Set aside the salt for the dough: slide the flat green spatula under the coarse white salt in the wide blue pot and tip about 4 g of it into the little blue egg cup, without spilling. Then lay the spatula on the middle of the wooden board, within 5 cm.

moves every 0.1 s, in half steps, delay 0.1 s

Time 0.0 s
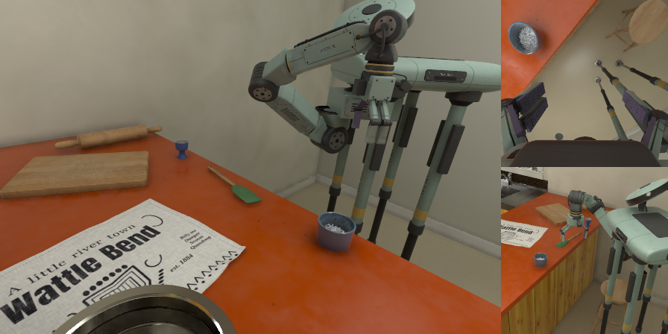C524 R575546421500600500499500600120e512523473

hold
R492502501500494500500
R478504504500486500500
R457510508500472500500
R437514513500460500500e463542521
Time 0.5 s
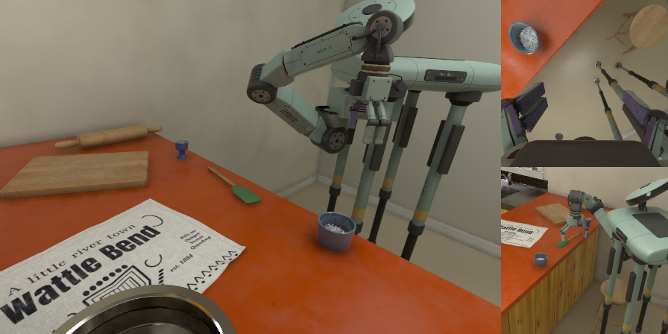C524 R572547422500600500492500600120e511525473

R420518519500448500500e460532548
R407520523500438500500e460524570
R399522525500432502500e462520582
R399522526500432502488e470516583
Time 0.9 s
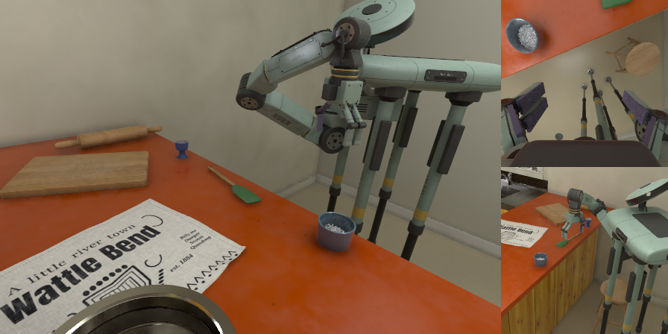C524 R554551426501600499453501588120e502533483

R401520528502432502500e477516584
R402520532502434502477e482516582
R403520534500432500500e486516582
R405520538500432500477e490516581
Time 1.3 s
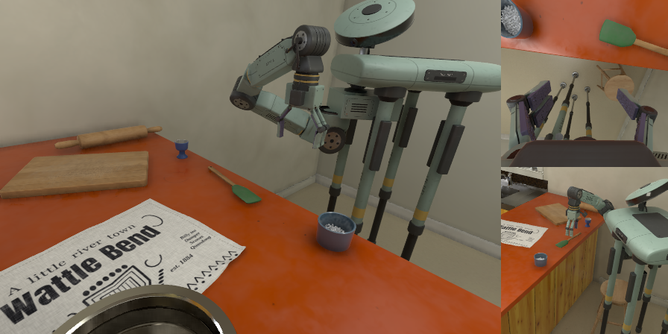C524 R533555432501600500417500556101e497537500

R404520544500430502500e495516584
R408520551500432502483e501514581
R413518558500432502500e505516582
R417520568500432502479e509516586
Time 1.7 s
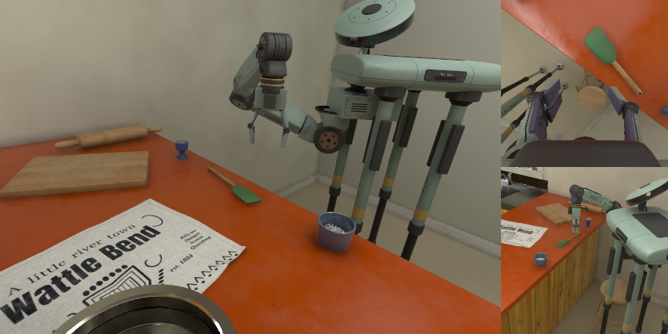C524 R513560442501600500400501509076e495541518

R413530571498432500500e519512592
R410544563498434500482e527504593
R411558545496442501500e530496576
R419566523494452499484e519502549
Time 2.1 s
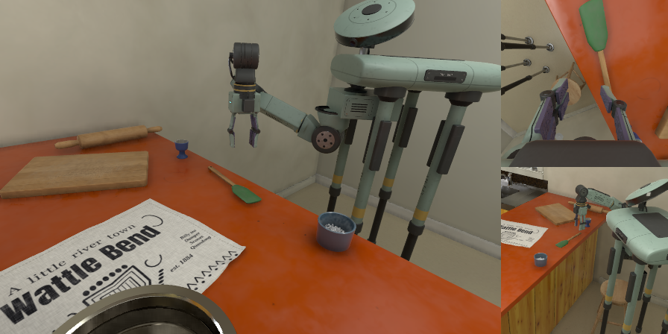C524 R494568456501600499408501461052e499543537

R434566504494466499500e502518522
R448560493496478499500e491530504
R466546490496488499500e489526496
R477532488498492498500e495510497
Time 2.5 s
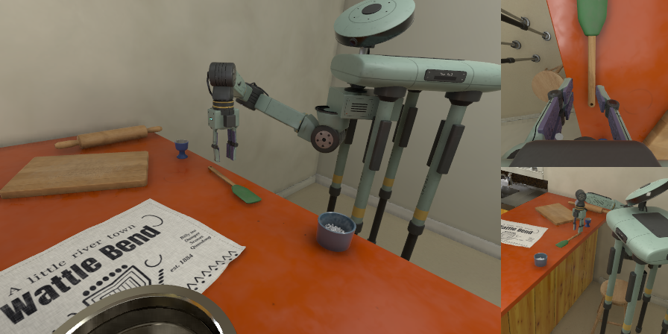C524 R481581457504600496419500442039e500547543

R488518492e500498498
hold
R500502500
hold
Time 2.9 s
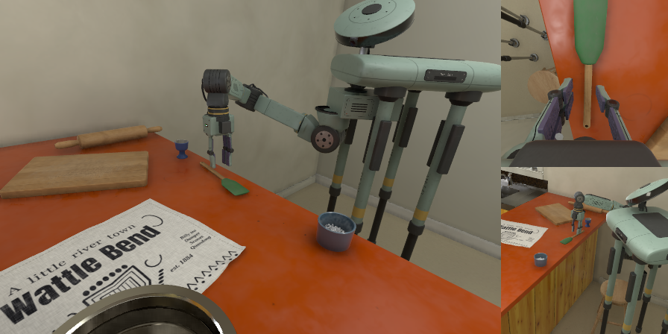C524 R479584455505600495420501440039e499548542

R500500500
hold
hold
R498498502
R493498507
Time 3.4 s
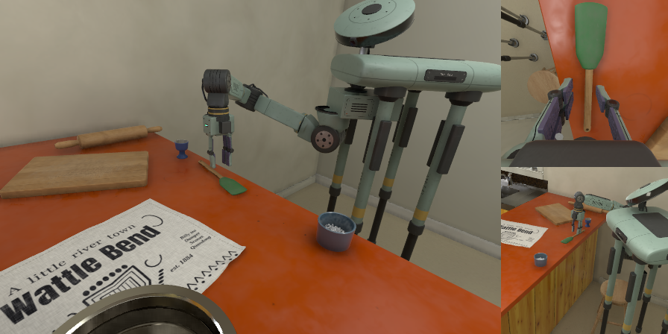C524 R479584456504600495420500440039e499548542

R485498517
R478498526
R471498532
R468500534498500500500
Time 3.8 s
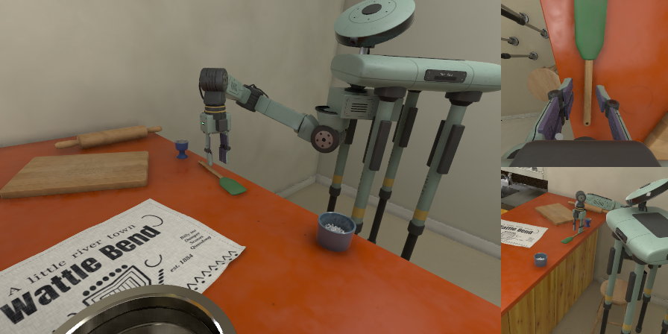C524 R476584460504600495420500440039e500549544

R470502534e514494524
R475502531e520474521
R482500522e517474513
R488500514e507488507
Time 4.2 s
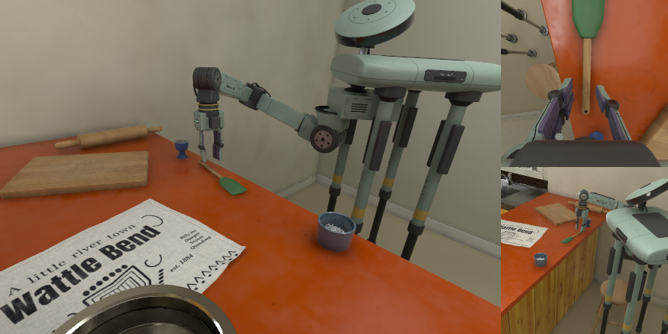C524 R470584467504600494420500440039e503547549

R493502507
hold
hold
hold
R500504500
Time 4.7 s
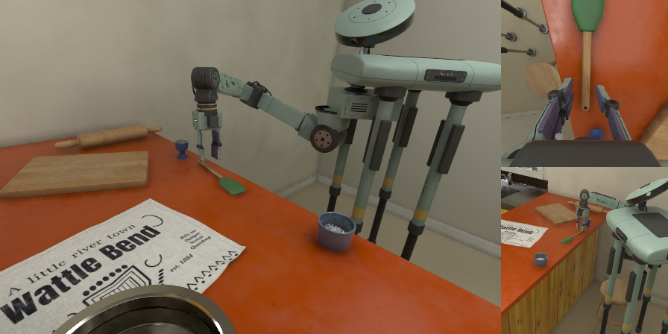C524 R468584468504600494420500440039e504546550

R498508500
R498510500
R498510498500502500500
R500510498
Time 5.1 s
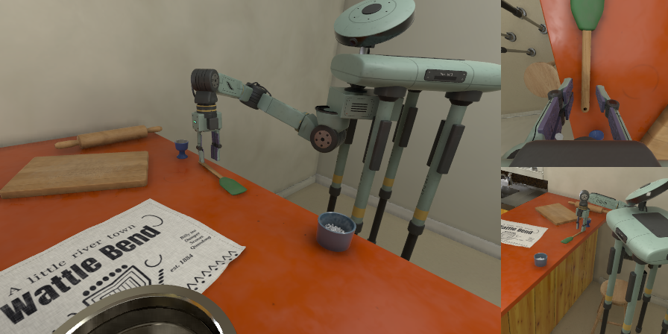C524 R468586468504600494420500440039e504547550

R500510498
R498510500
R498510500
R498510500
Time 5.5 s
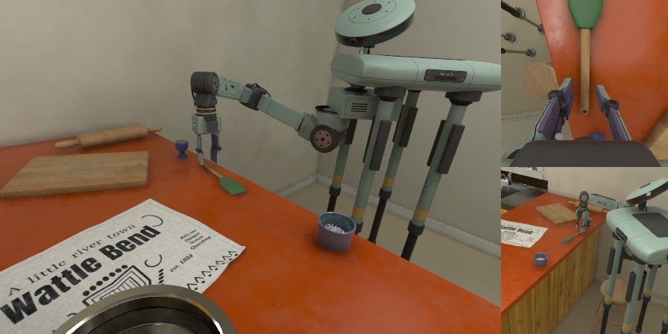C524 R468588468504600494420500440039e503548550

R498510500
R498512498500502500500
R500512498
R500510500
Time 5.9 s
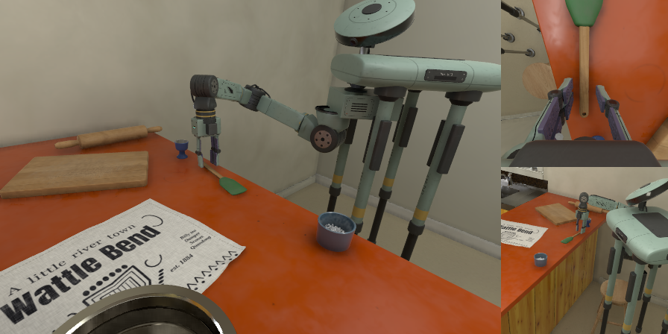C524 R467590467504600494419500441039e503549550

R498506500
R498506500
R500506500
R500506500
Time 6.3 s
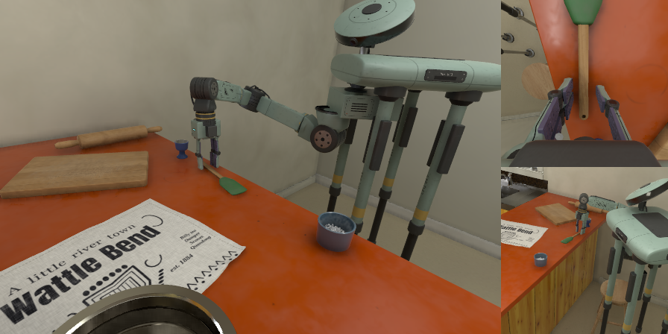C524 R467591467504600494419500441039e503550551

R500506500
R500506500
R500506500
R500506500
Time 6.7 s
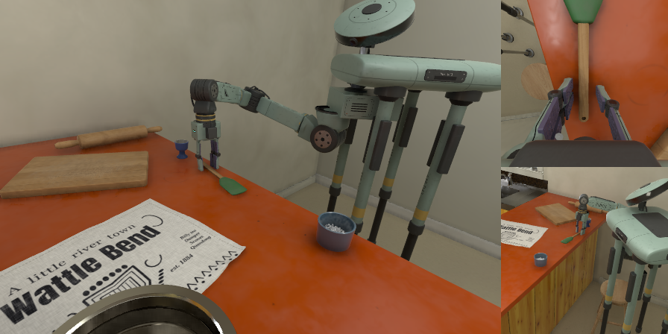C524 R467593467504600494419500441039e503551551

R502506500e502496500
R500500500
hold
hold
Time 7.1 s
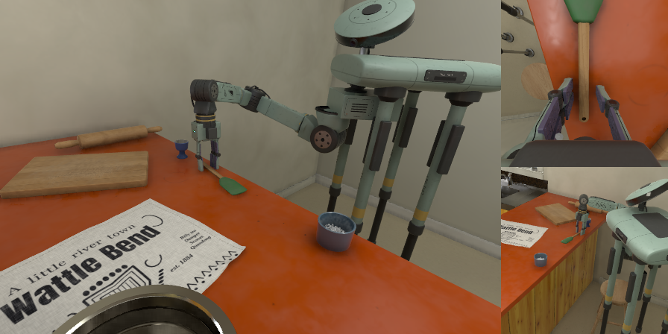C524 R467593467504600494419500441039e503550551

hold
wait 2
R500500500500500500460
hold
hold
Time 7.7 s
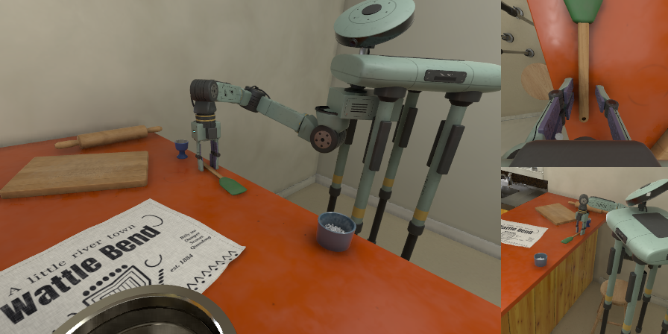C524 R467593468504600494419500441035e503551551

hold
hold
hold
hold
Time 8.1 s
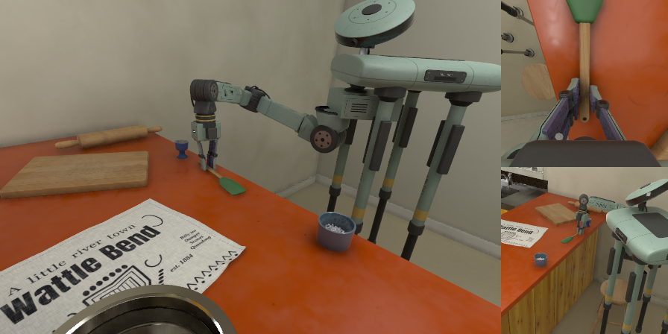C524 R467593467504600494419500441016e503551551

hold
hold
hold
hold
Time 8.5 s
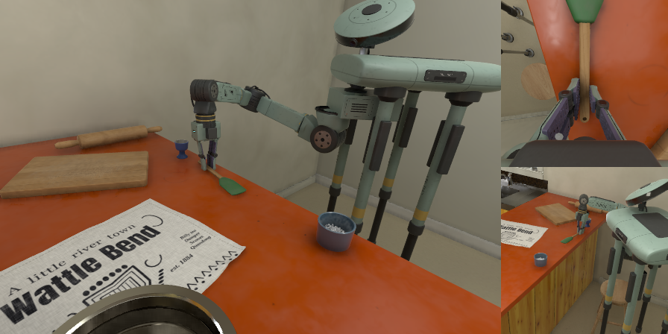C524 R467593467504600494419500441016e503551551

hold
R502494500
R502478498
R507458493500504500500
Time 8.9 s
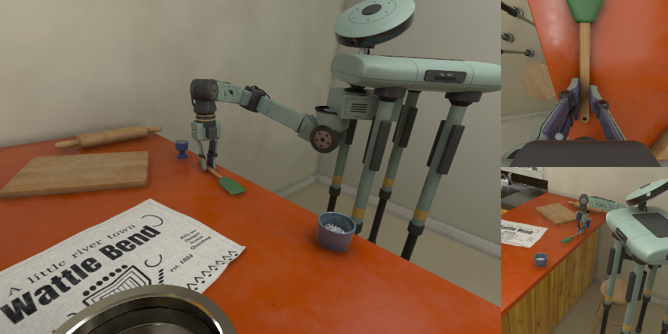C524 R467592467504600494419500441016e503550551

R518436485500512502500
R535424469500524502500
R555422447500540502500
R573432430500552502500e511428459
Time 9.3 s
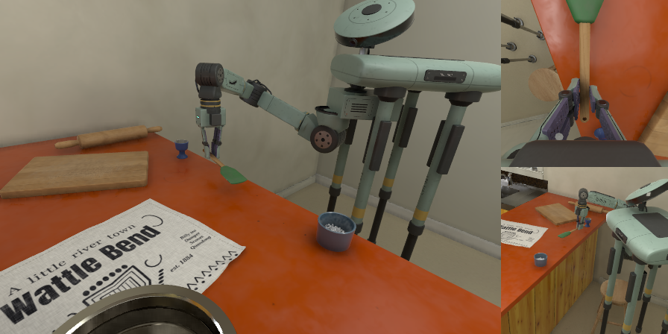C524 R472579463502600494412499452016e504544548

R583448420500558502500e501446449
R587462417500562500500e487474437
R587474417500562498500e483484428
R591476416502564498500e483484416
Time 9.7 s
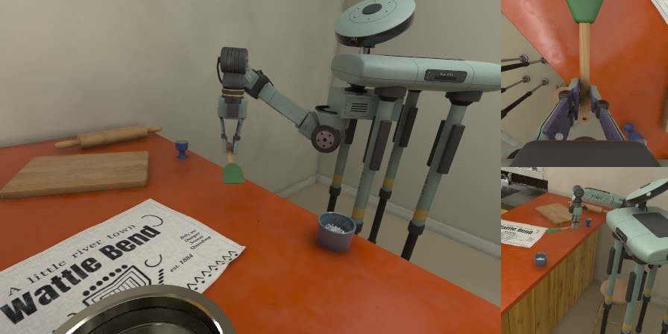C524 R490568446498600495400498494016e504533537

R589478419504564499500e481490406
R589478417506564499500e483494393
R588478415506564497500e496484389
R591476416505564495500e506486387
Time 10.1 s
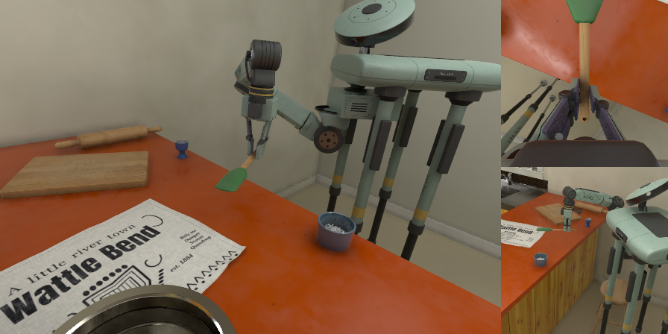C524 R507564431497600499406497534015e500530517

R587474419507564493500e512488388
R589474417508564490500e520492385
R589472417508562490500e524500386
R591470418508562488500e532500395
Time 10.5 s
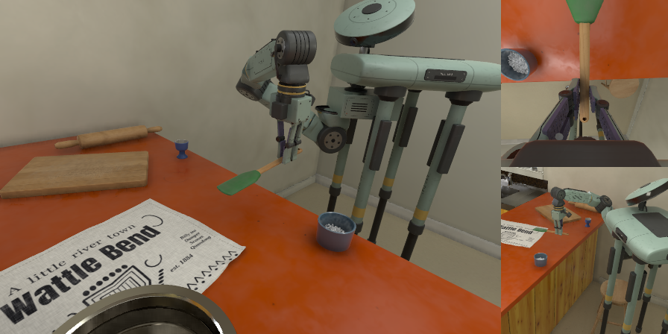C524 R528558411504600507435497576015e503527492

R589466419507562484500e535506400
R587466421507562481500e537506412
R587464421504560475500e535510423
R590460423503556471500e534516429
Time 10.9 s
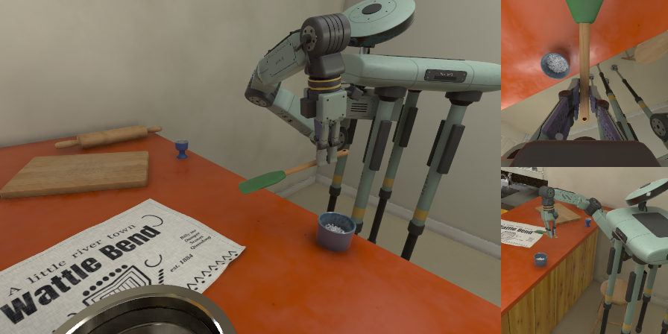C524 R547551394520598508475497597016e510528470

R590456425502552465500e528524440
R589450429498548458500e517532450
R584444436493542450500e502536467
R572448446490536447500e486552478
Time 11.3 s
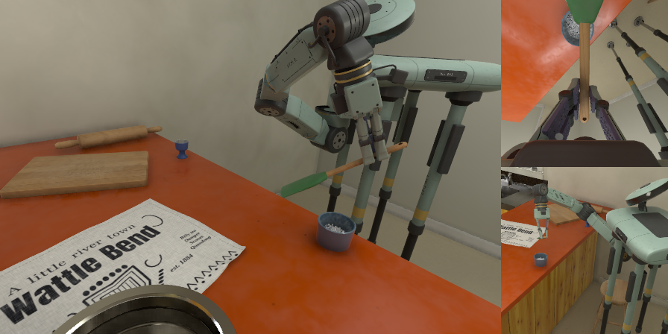C524 R566541378547588498510497599015e517532456

R555460453487530450500e472560493
R532476464486526456500
R513492473487524464500
R497504484489520474500
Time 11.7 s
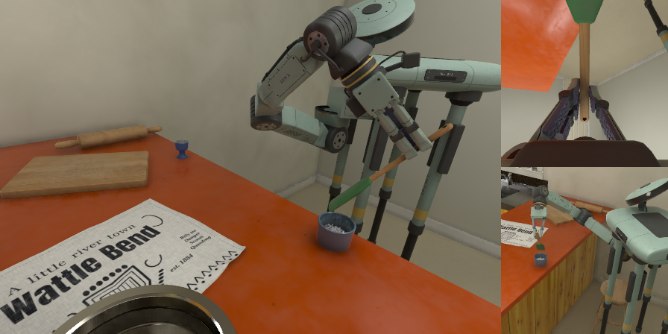C524 R576534369571567479530498595015e513542454

R488510492493514483500
R487510498496510489500
R494506499
hold
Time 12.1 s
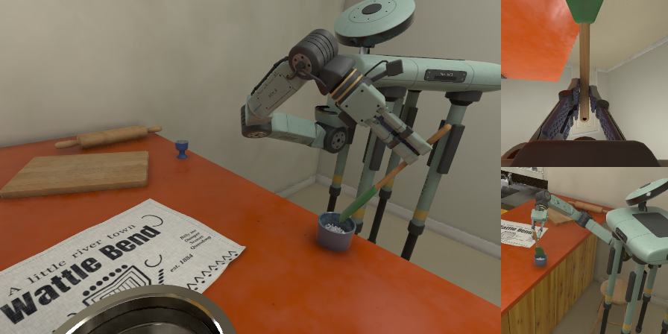C524 R575536368576557469539498592015e506550458

hold
hold
R496506503500498500500
R492514503502496498500
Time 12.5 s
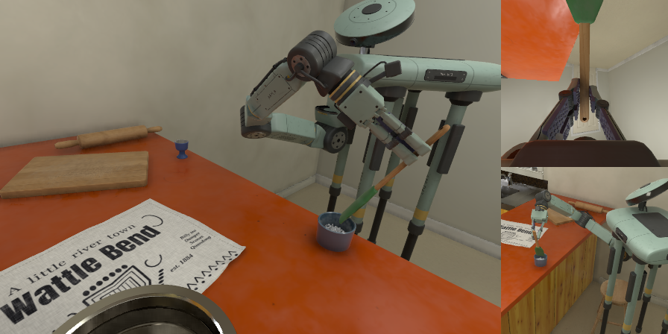C524 R575536368576557469539498592015e506551458

R491518504501498496500
R491520504499500496500
R493520505
R492520503500500498500
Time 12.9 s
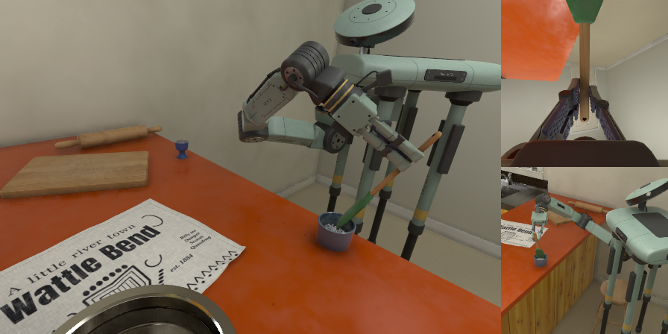C524 R573540368578555470538497593015e504555459

R492522503499500496500
R494522503
R494522503
R496520501
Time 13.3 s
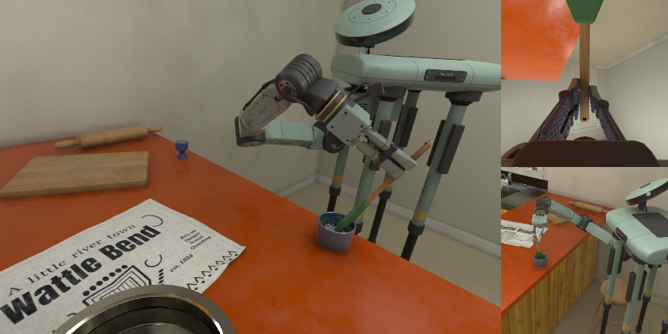C524 R572544369579554470538497593015e502559461

R496516501
R498516500
R498516500500500502500
R498514500501500504500e497494507
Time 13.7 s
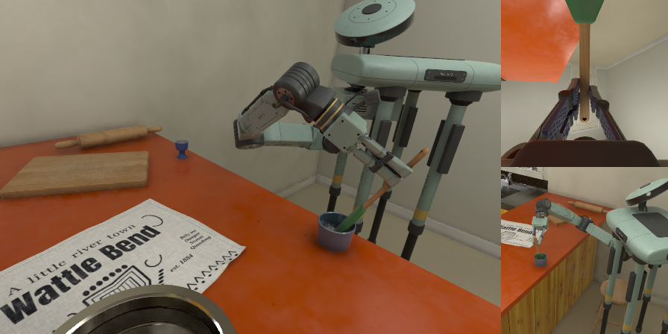C524 R571548369579554470538497593016e501562462

R500510500503500506500
R504508499503500506500
R506510497503498508500
R508512497504500509500
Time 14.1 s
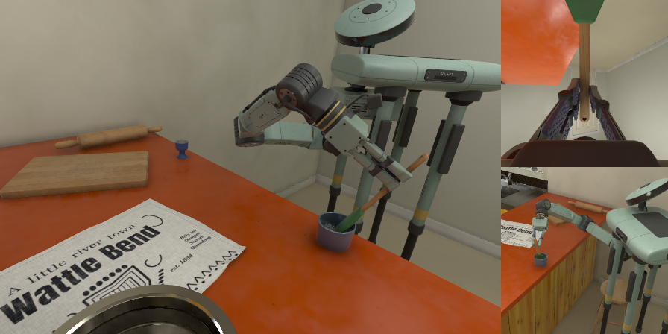C524 R572550369577557471538497593016e501560462

R509512494504500511500
R511514494506500513500
R513516494506500513500
R515514493507500515500
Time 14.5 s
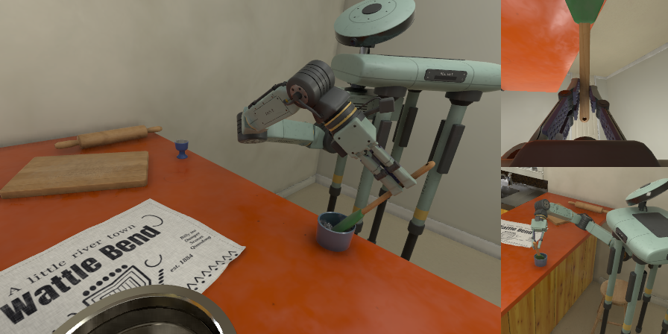C524 R574552368572564473538496593016e503557460

R517512493507500517500
R519512491507500517500
R521510490507500517500
R521510490507500517500
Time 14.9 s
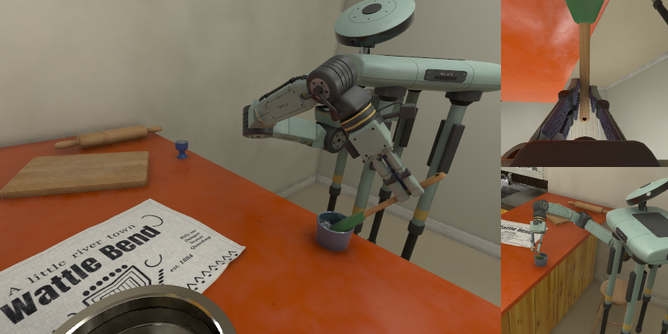C524 R578555366564574477538496592016e508551456

R521510492505500517500
R519512492507500517500
R517512493507500515500
R515512493507502515500
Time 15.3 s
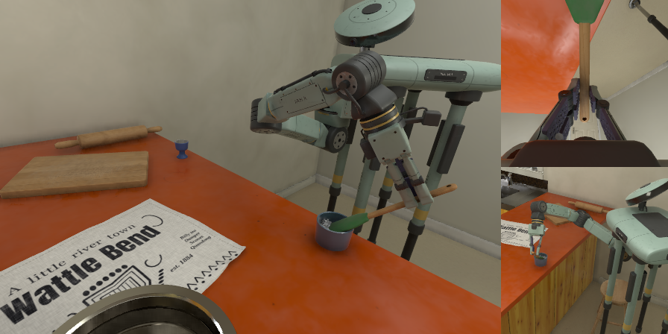C524 R581557365555581481538496592016e514545451

R515514493505502515500
R517516493507500517500
R517518493508500519500
R517520493508500519500
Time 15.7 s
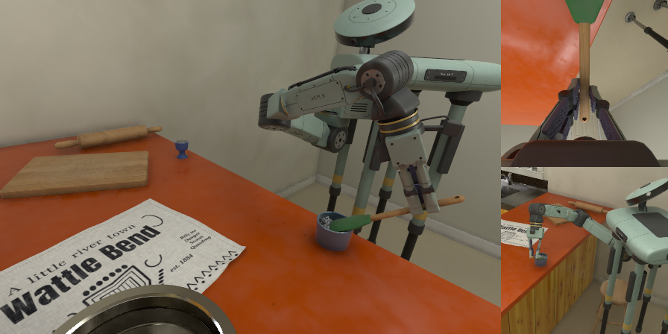C524 R585561363544589486539495592016e520541447

R517522493508500521500
R519524492510500521500e544478476
R521526492510500523500
R519526491508500523500
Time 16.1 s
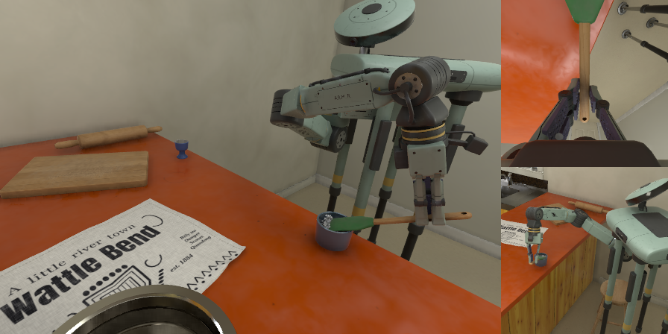C524 R589566361530595492540495592016e528537442

R517528491508500523500
R517528493510500523500
R517526493508500521500
R515522493508500521500
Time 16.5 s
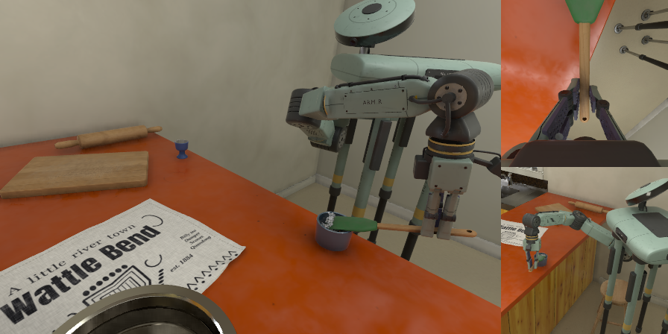C524 R593572360514599499540495591016e539535436

R511520496508500519500
R509518496507500517500
R508514497507500515500
R508510499506500513500
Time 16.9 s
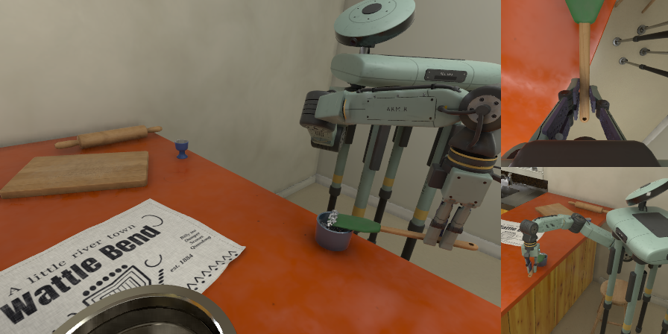C524 R595576359501600504541495591016e548535432

R504506499504500511500
R502504498504500509500
R502502500503500508500
R502502500501500506500
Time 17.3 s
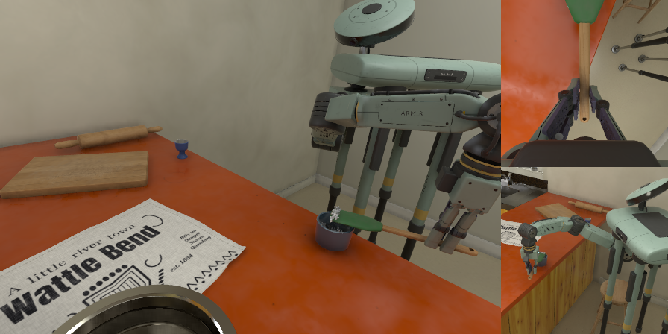C524 R596577358493599508541495591016e554536429

R502500500
R500500500500500502500
hold
R500500500
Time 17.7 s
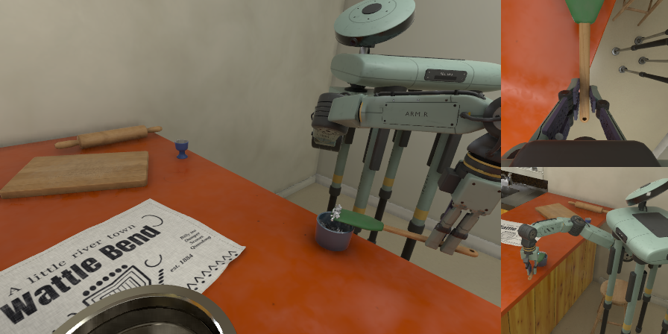C524 R596577358492599508541496591016e555536429

hold
hold
hold
hold
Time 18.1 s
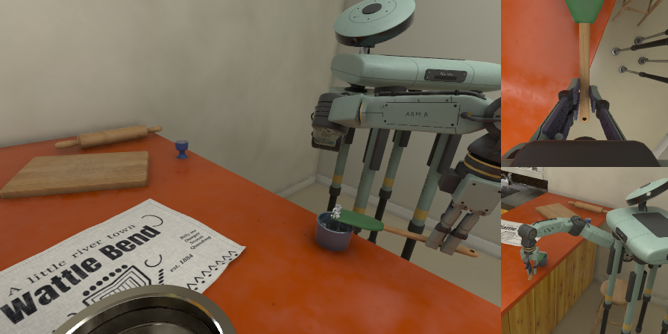C524 R596577358492599508541496591016e556536429

R495498505
R489498508
R482498513502502500500e480490514
R477498518
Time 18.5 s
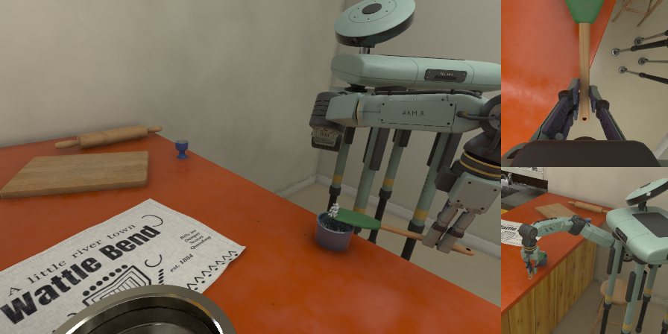C524 R595577359492599508541496591016e554536429

R470498524500502500500
R463498529500502500500
R454498537
R449496542502504500500
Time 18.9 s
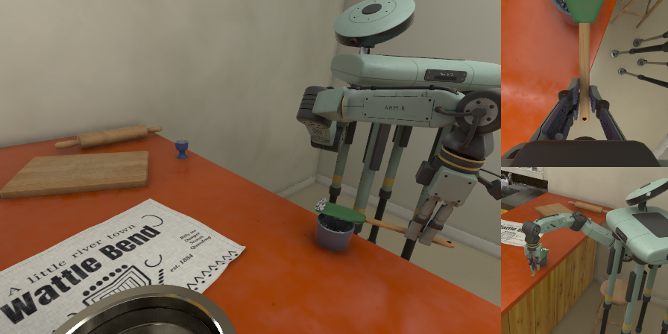C524 R588577365492599508543496590016e546533433

R443496545
R438496548502504500500e440482550
R436496550502504500500
R434496553502504502500
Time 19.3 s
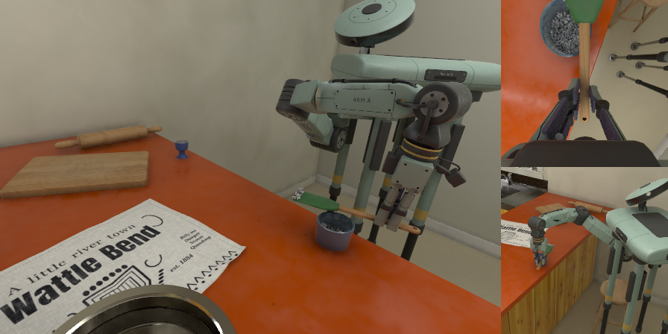C524 R575576375493599509545496589016e533531442

R436498550502504502500
R436498550500504500500
R436498550500504500500
R436498550502504502500e458492560
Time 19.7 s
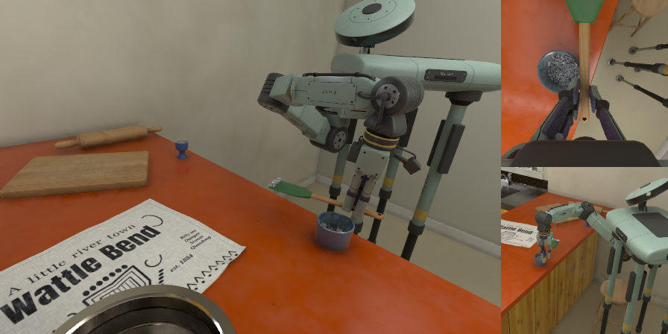C524 R562576385493599508548496588016e520529455

R436498550502504502500e462492560
R436498550502504500500e463496564
R436498550502504500500
R434500551502504502500
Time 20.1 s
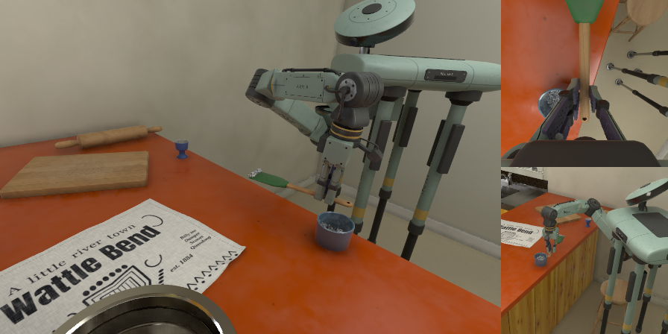C524 R550576395493599509550496586016e511528468

R436500550502504502500
R436500550502504500500
R434500551502504500500
R436500550500504500500
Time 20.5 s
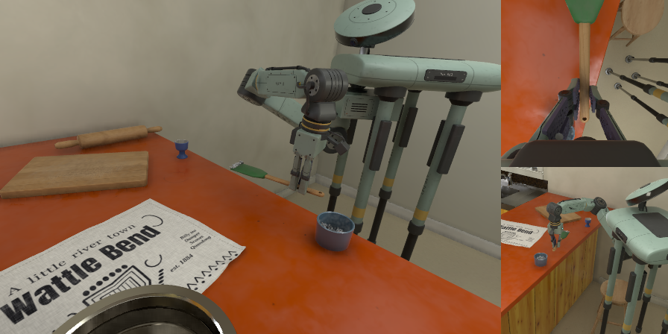C524 R534576407493599509553496585016e504529482

R436500550500504502500e484502566
R436500550502504502500
R436500550502504502500
R434500551500504500500
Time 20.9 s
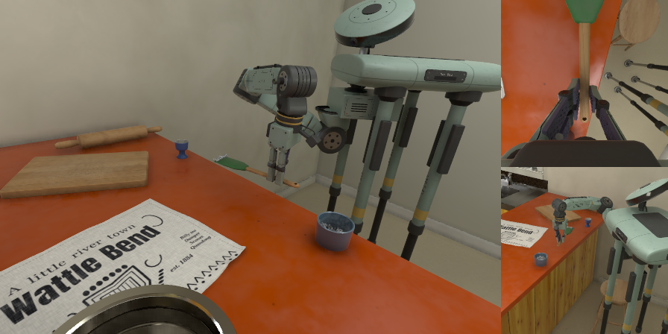C524 R520576418493599510555496583016e500530496

R436502550500504500500
R434502553502504502500
R436502550502504502500
R436502550502504500500e499508553
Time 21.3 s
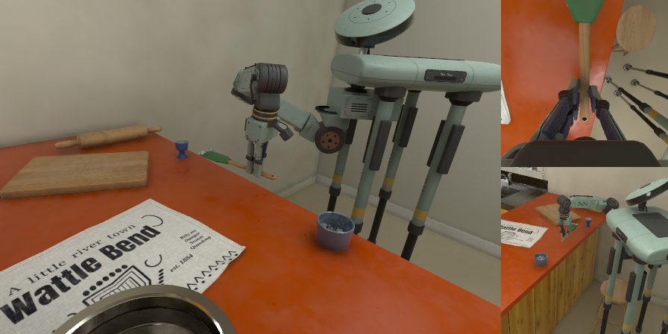C524 R507576429494599510558496582016e498534509

R434502551500504500500
R436502550500504502500
R438502550500504502500
R436502550502504502500
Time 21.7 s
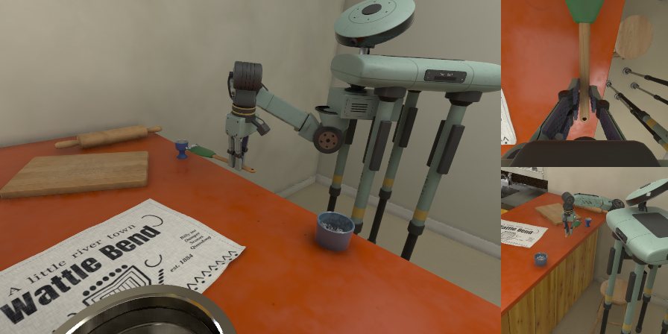C524 R495577438494599510560496580016e497537520

R440502548502504500500
R447502542500504500500
R454502537500504502500
R459502532e506500523
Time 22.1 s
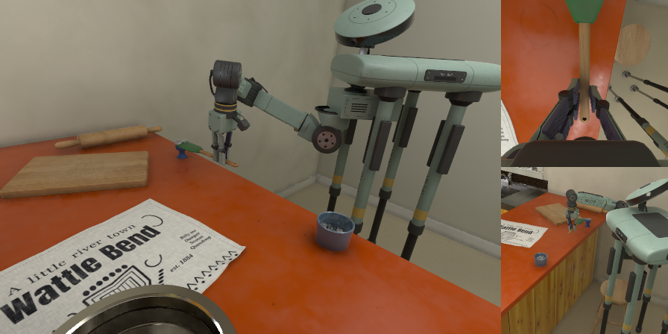C524 R482577448495599510562495578016e497540528

R466502526
R473500521500502500500
R479500516
R486502511
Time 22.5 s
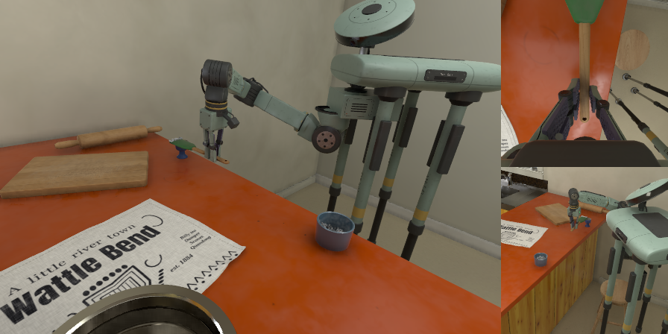C524 R474577454495599510563496577016e498541532

R493500505
hold
hold
hold
R500500502493500507500
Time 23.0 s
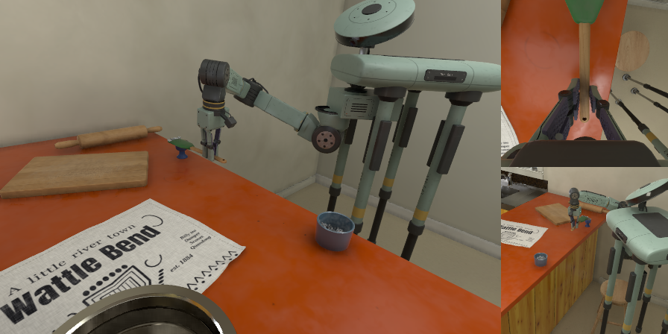C524 R473577455495599510563496577016e498541533

R498500502488500512500
R501498504484500513500
R502498502484500513500
R503498504484500513500
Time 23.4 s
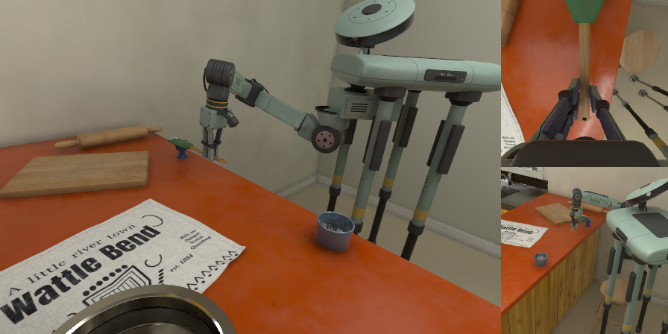C524 R473577456488599503563505577016e500542538

R501498504484498513500
R502498502484498511500
R502498502486500511500
R502498502488500510500
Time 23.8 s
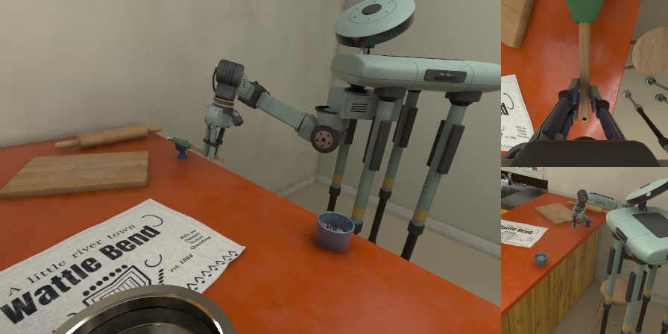C524 R473577456479597491561521576016e502546546

R501498504488500510500e514508530
R503498504488498510500
R503496504488498510500
R502498502488500510500
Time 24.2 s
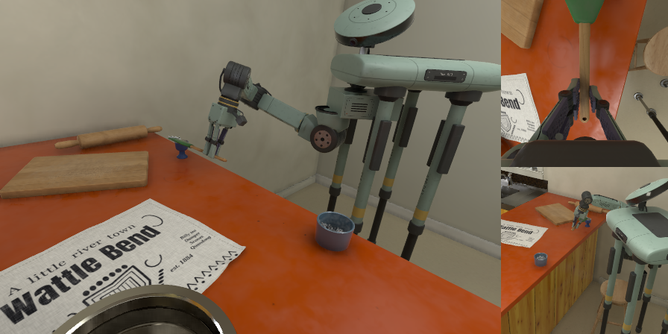C524 R473577457472595483560531574016e504548552

R502498502489500508500
R502498502489500508500
R502498502489500508500
R501498504490500510500
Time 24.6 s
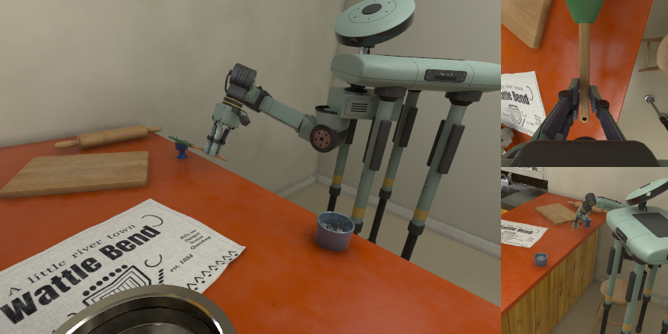C524 R474576457466590474557542571016e506552557

R501498504490498510500
R502500502489498508500
R502500502489500508500
R502500502490500510500
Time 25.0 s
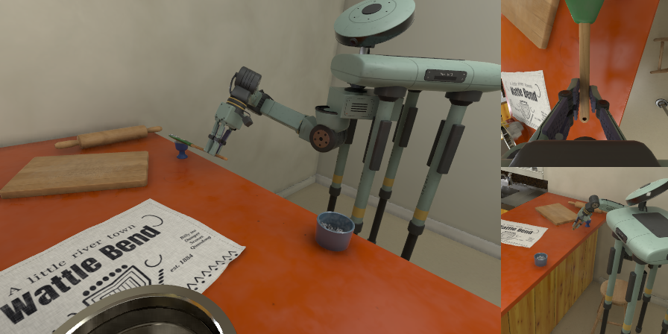C524 R474576458460585466553551568016e509556562

R503498504490500510500
R501498504490500510500
R502498502488500510500
R503498504486498511500
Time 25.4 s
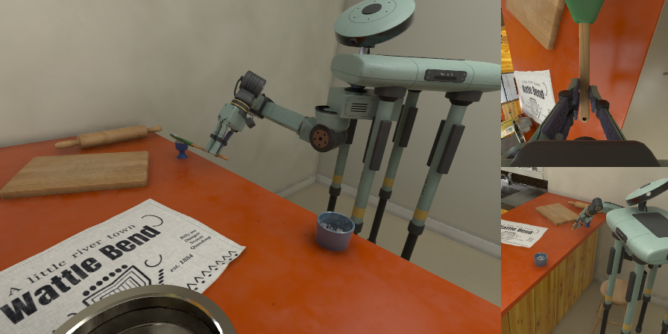C524 R475576458454579460549560563016e511561566

R503498504484498513500e521536529
R503498506482500513500
R505500505482500513500
R505500503486498513500
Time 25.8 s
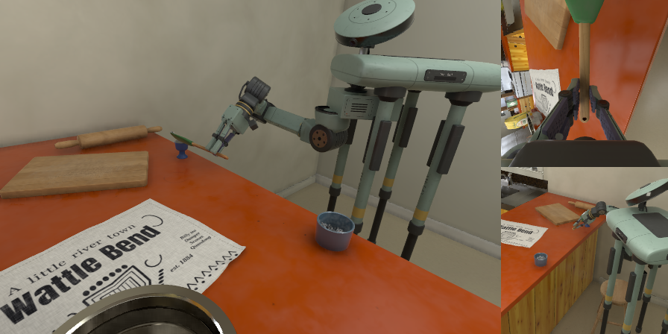C524 R475576459449571452544570557016e515569572

R502500502490498510500
hold
hold
hold
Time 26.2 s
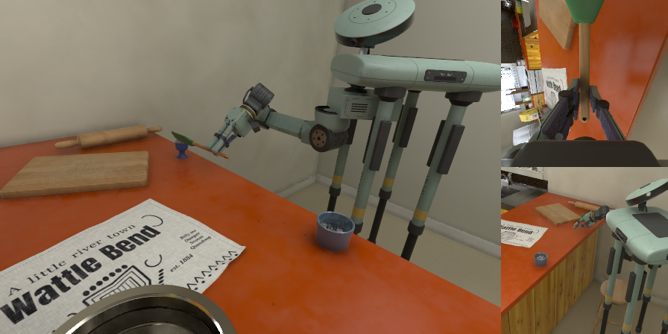C524 R476575460444562445537578550016e518576575

hold
hold
hold
hold
R500494502507502495500
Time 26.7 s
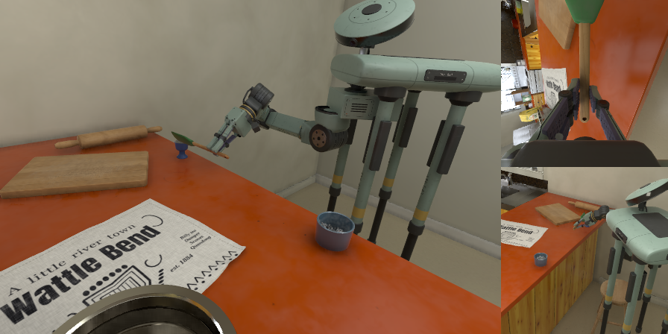C524 R476575460444562445537578550016e518575575

R498488502514502487500
R494478499525500479500
R481470497533500472500
R453462490539496467500e453392421
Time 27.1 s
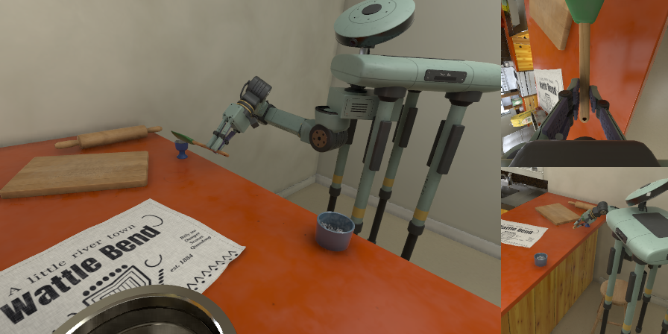C524 R475573460449572452544569557016e515567571

R424460483539492467500
R398472478527490479500
R386488476513488492500
R378500475502486500500e467502439
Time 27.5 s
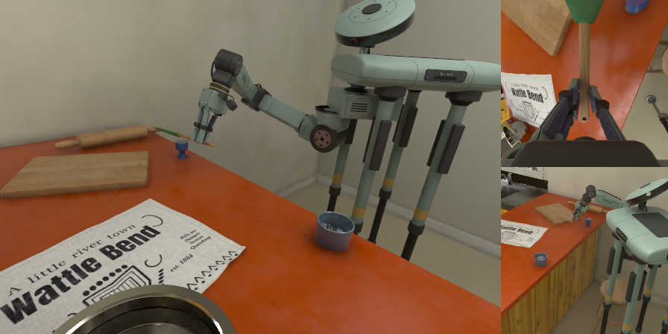C524 R461566457470591470553542574016e504549553

R376508476499486504500e469508441
R376512476499486506500e467512433
R378516475497486505500e468514426
R376524478497486505500e471514420
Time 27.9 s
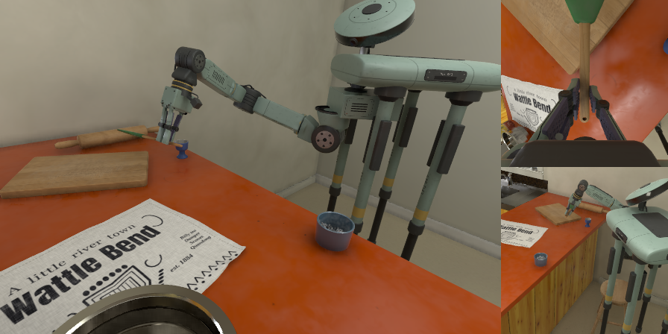C524 R436566451475591468545540580016e497550538

R380534479497486505500e476514415
R392544479499488504500
R407552480499490504500
R428554483499494506500
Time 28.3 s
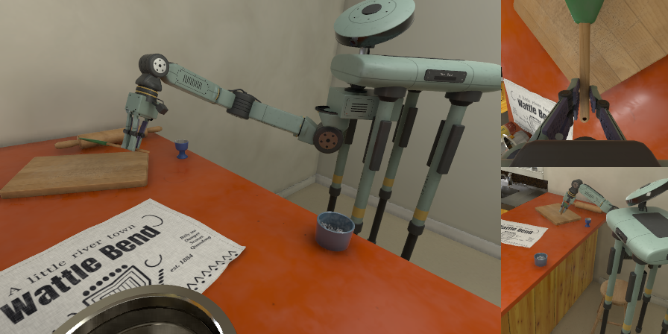C524 R411573446479591463536542583016e491552518

R447550489501496506500
R464540492
R477528496
R487516498500500502500
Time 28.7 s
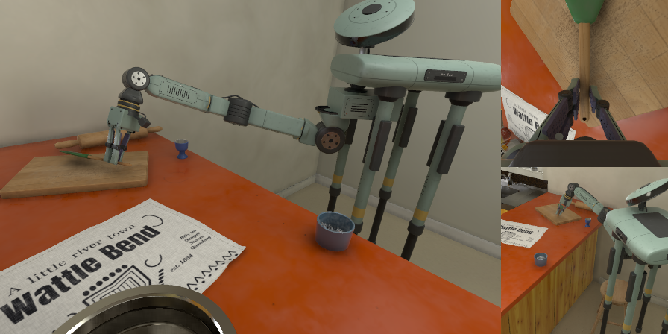C524 R400582443479590462532543585016e490555504

hold
hold
hold
R498502500
R498504500
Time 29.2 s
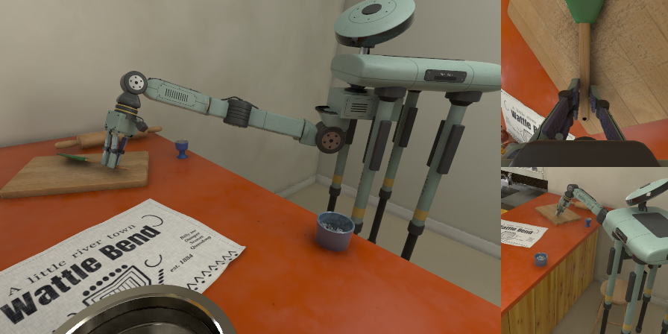C524 R399584443478590462531543585016e490556503

R500506500
R500506500
R500506500
R500506500
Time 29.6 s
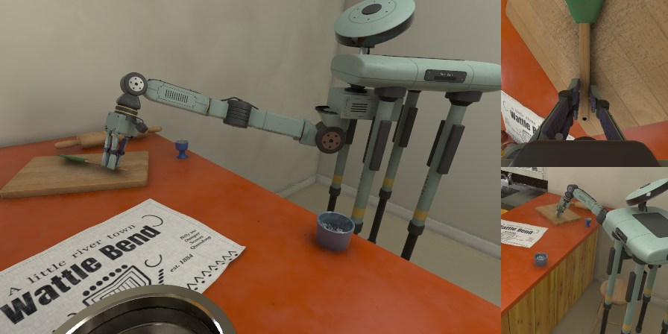C524 R398585443478590462531543585016e490557503

R500506500
R500508502
R500510500
R500500500500500500500
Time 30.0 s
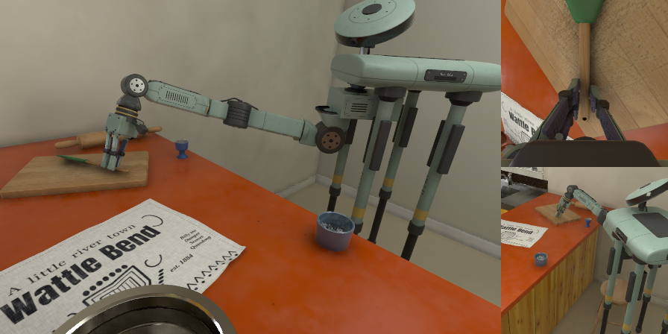C524 R398586443477590463531543585016e490558505

R500498500499500496500
hold
hold
R500502500
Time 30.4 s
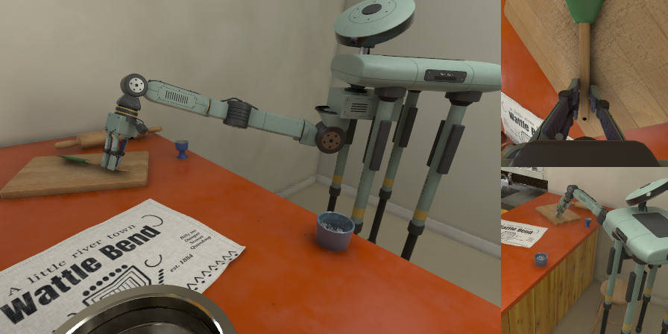C524 R398586443478590463531543585016e490557504

hold
R500502500498500498511
R499500496
R499498494
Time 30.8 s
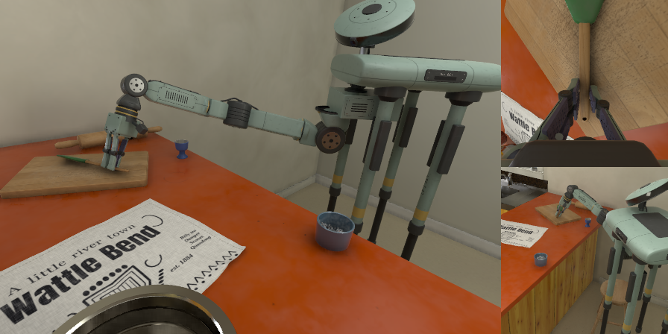C524 R398586443478590463532543585018e490557504

R499496494
hold
R502496500
R508490501
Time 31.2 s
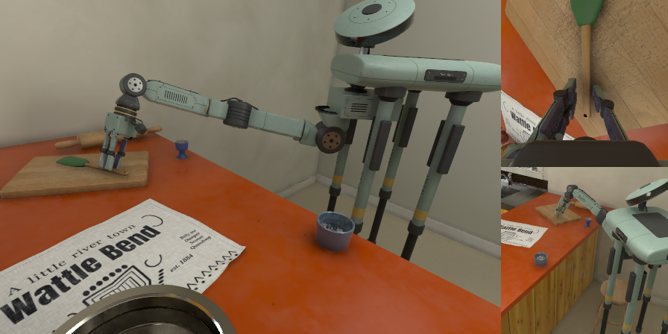C524 R398586442478590462532543584027e490557502

R517478505
R522468510500500500511
R529456515
R536448520500500500523
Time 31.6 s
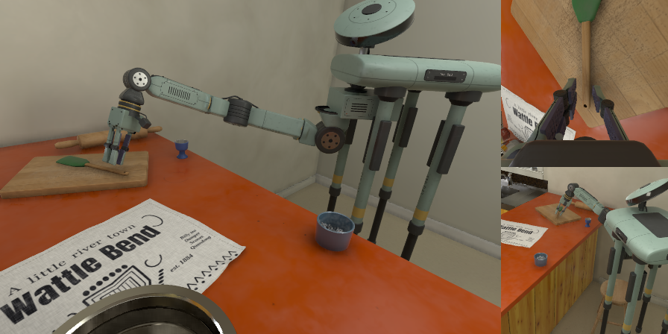C524 R402580444478590462532543584027e490556507

R551442525
R564438527500500498534e513478569
R572442526e514480567
R571450524500498498535e515482560
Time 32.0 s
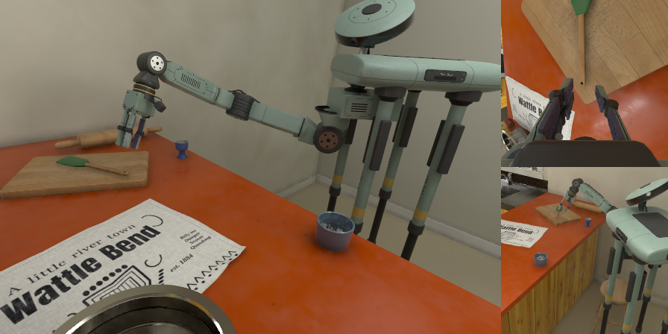C524 R413568449478590462532543584042e491553519

R562460519
R553466515500500498530
R540476509
R526484508
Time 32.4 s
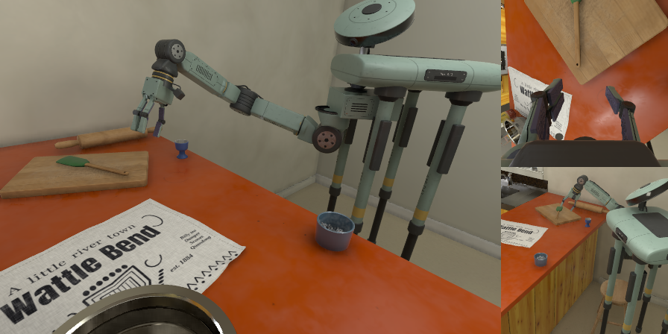C524 R426560452478590462532543584077e494550531

R513492504
hold
hold
hold
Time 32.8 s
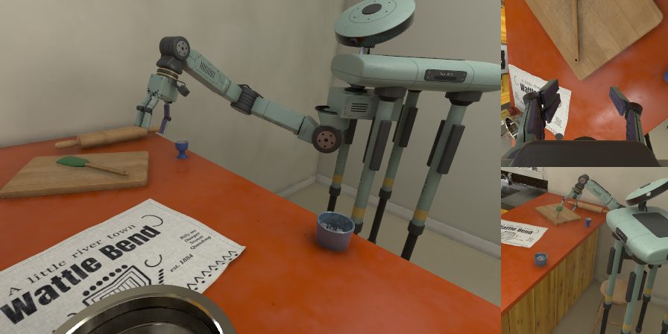C524 R428558453478590462532543584085e495549533

hold
hold
hold
hold
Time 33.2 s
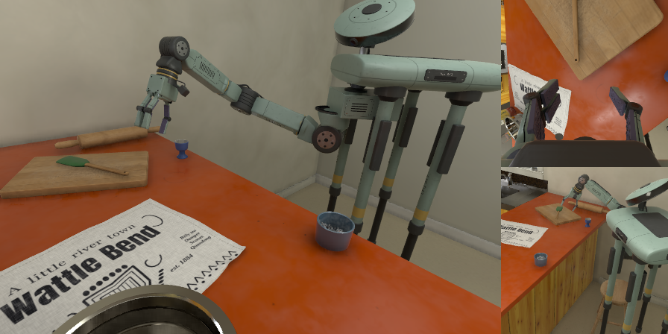C524 R428558453478590462532543584085e495549533

hold
hold
hold
hold
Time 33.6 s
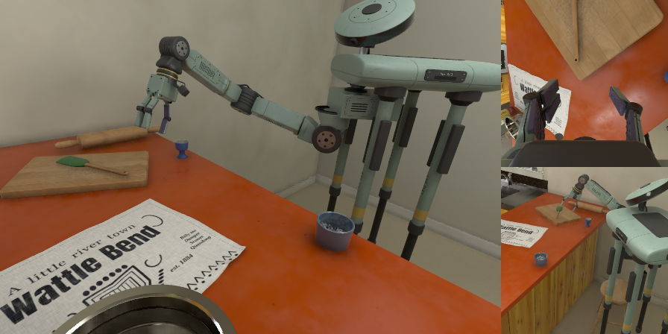C524 R428558453478590462532543584085e495549533

done
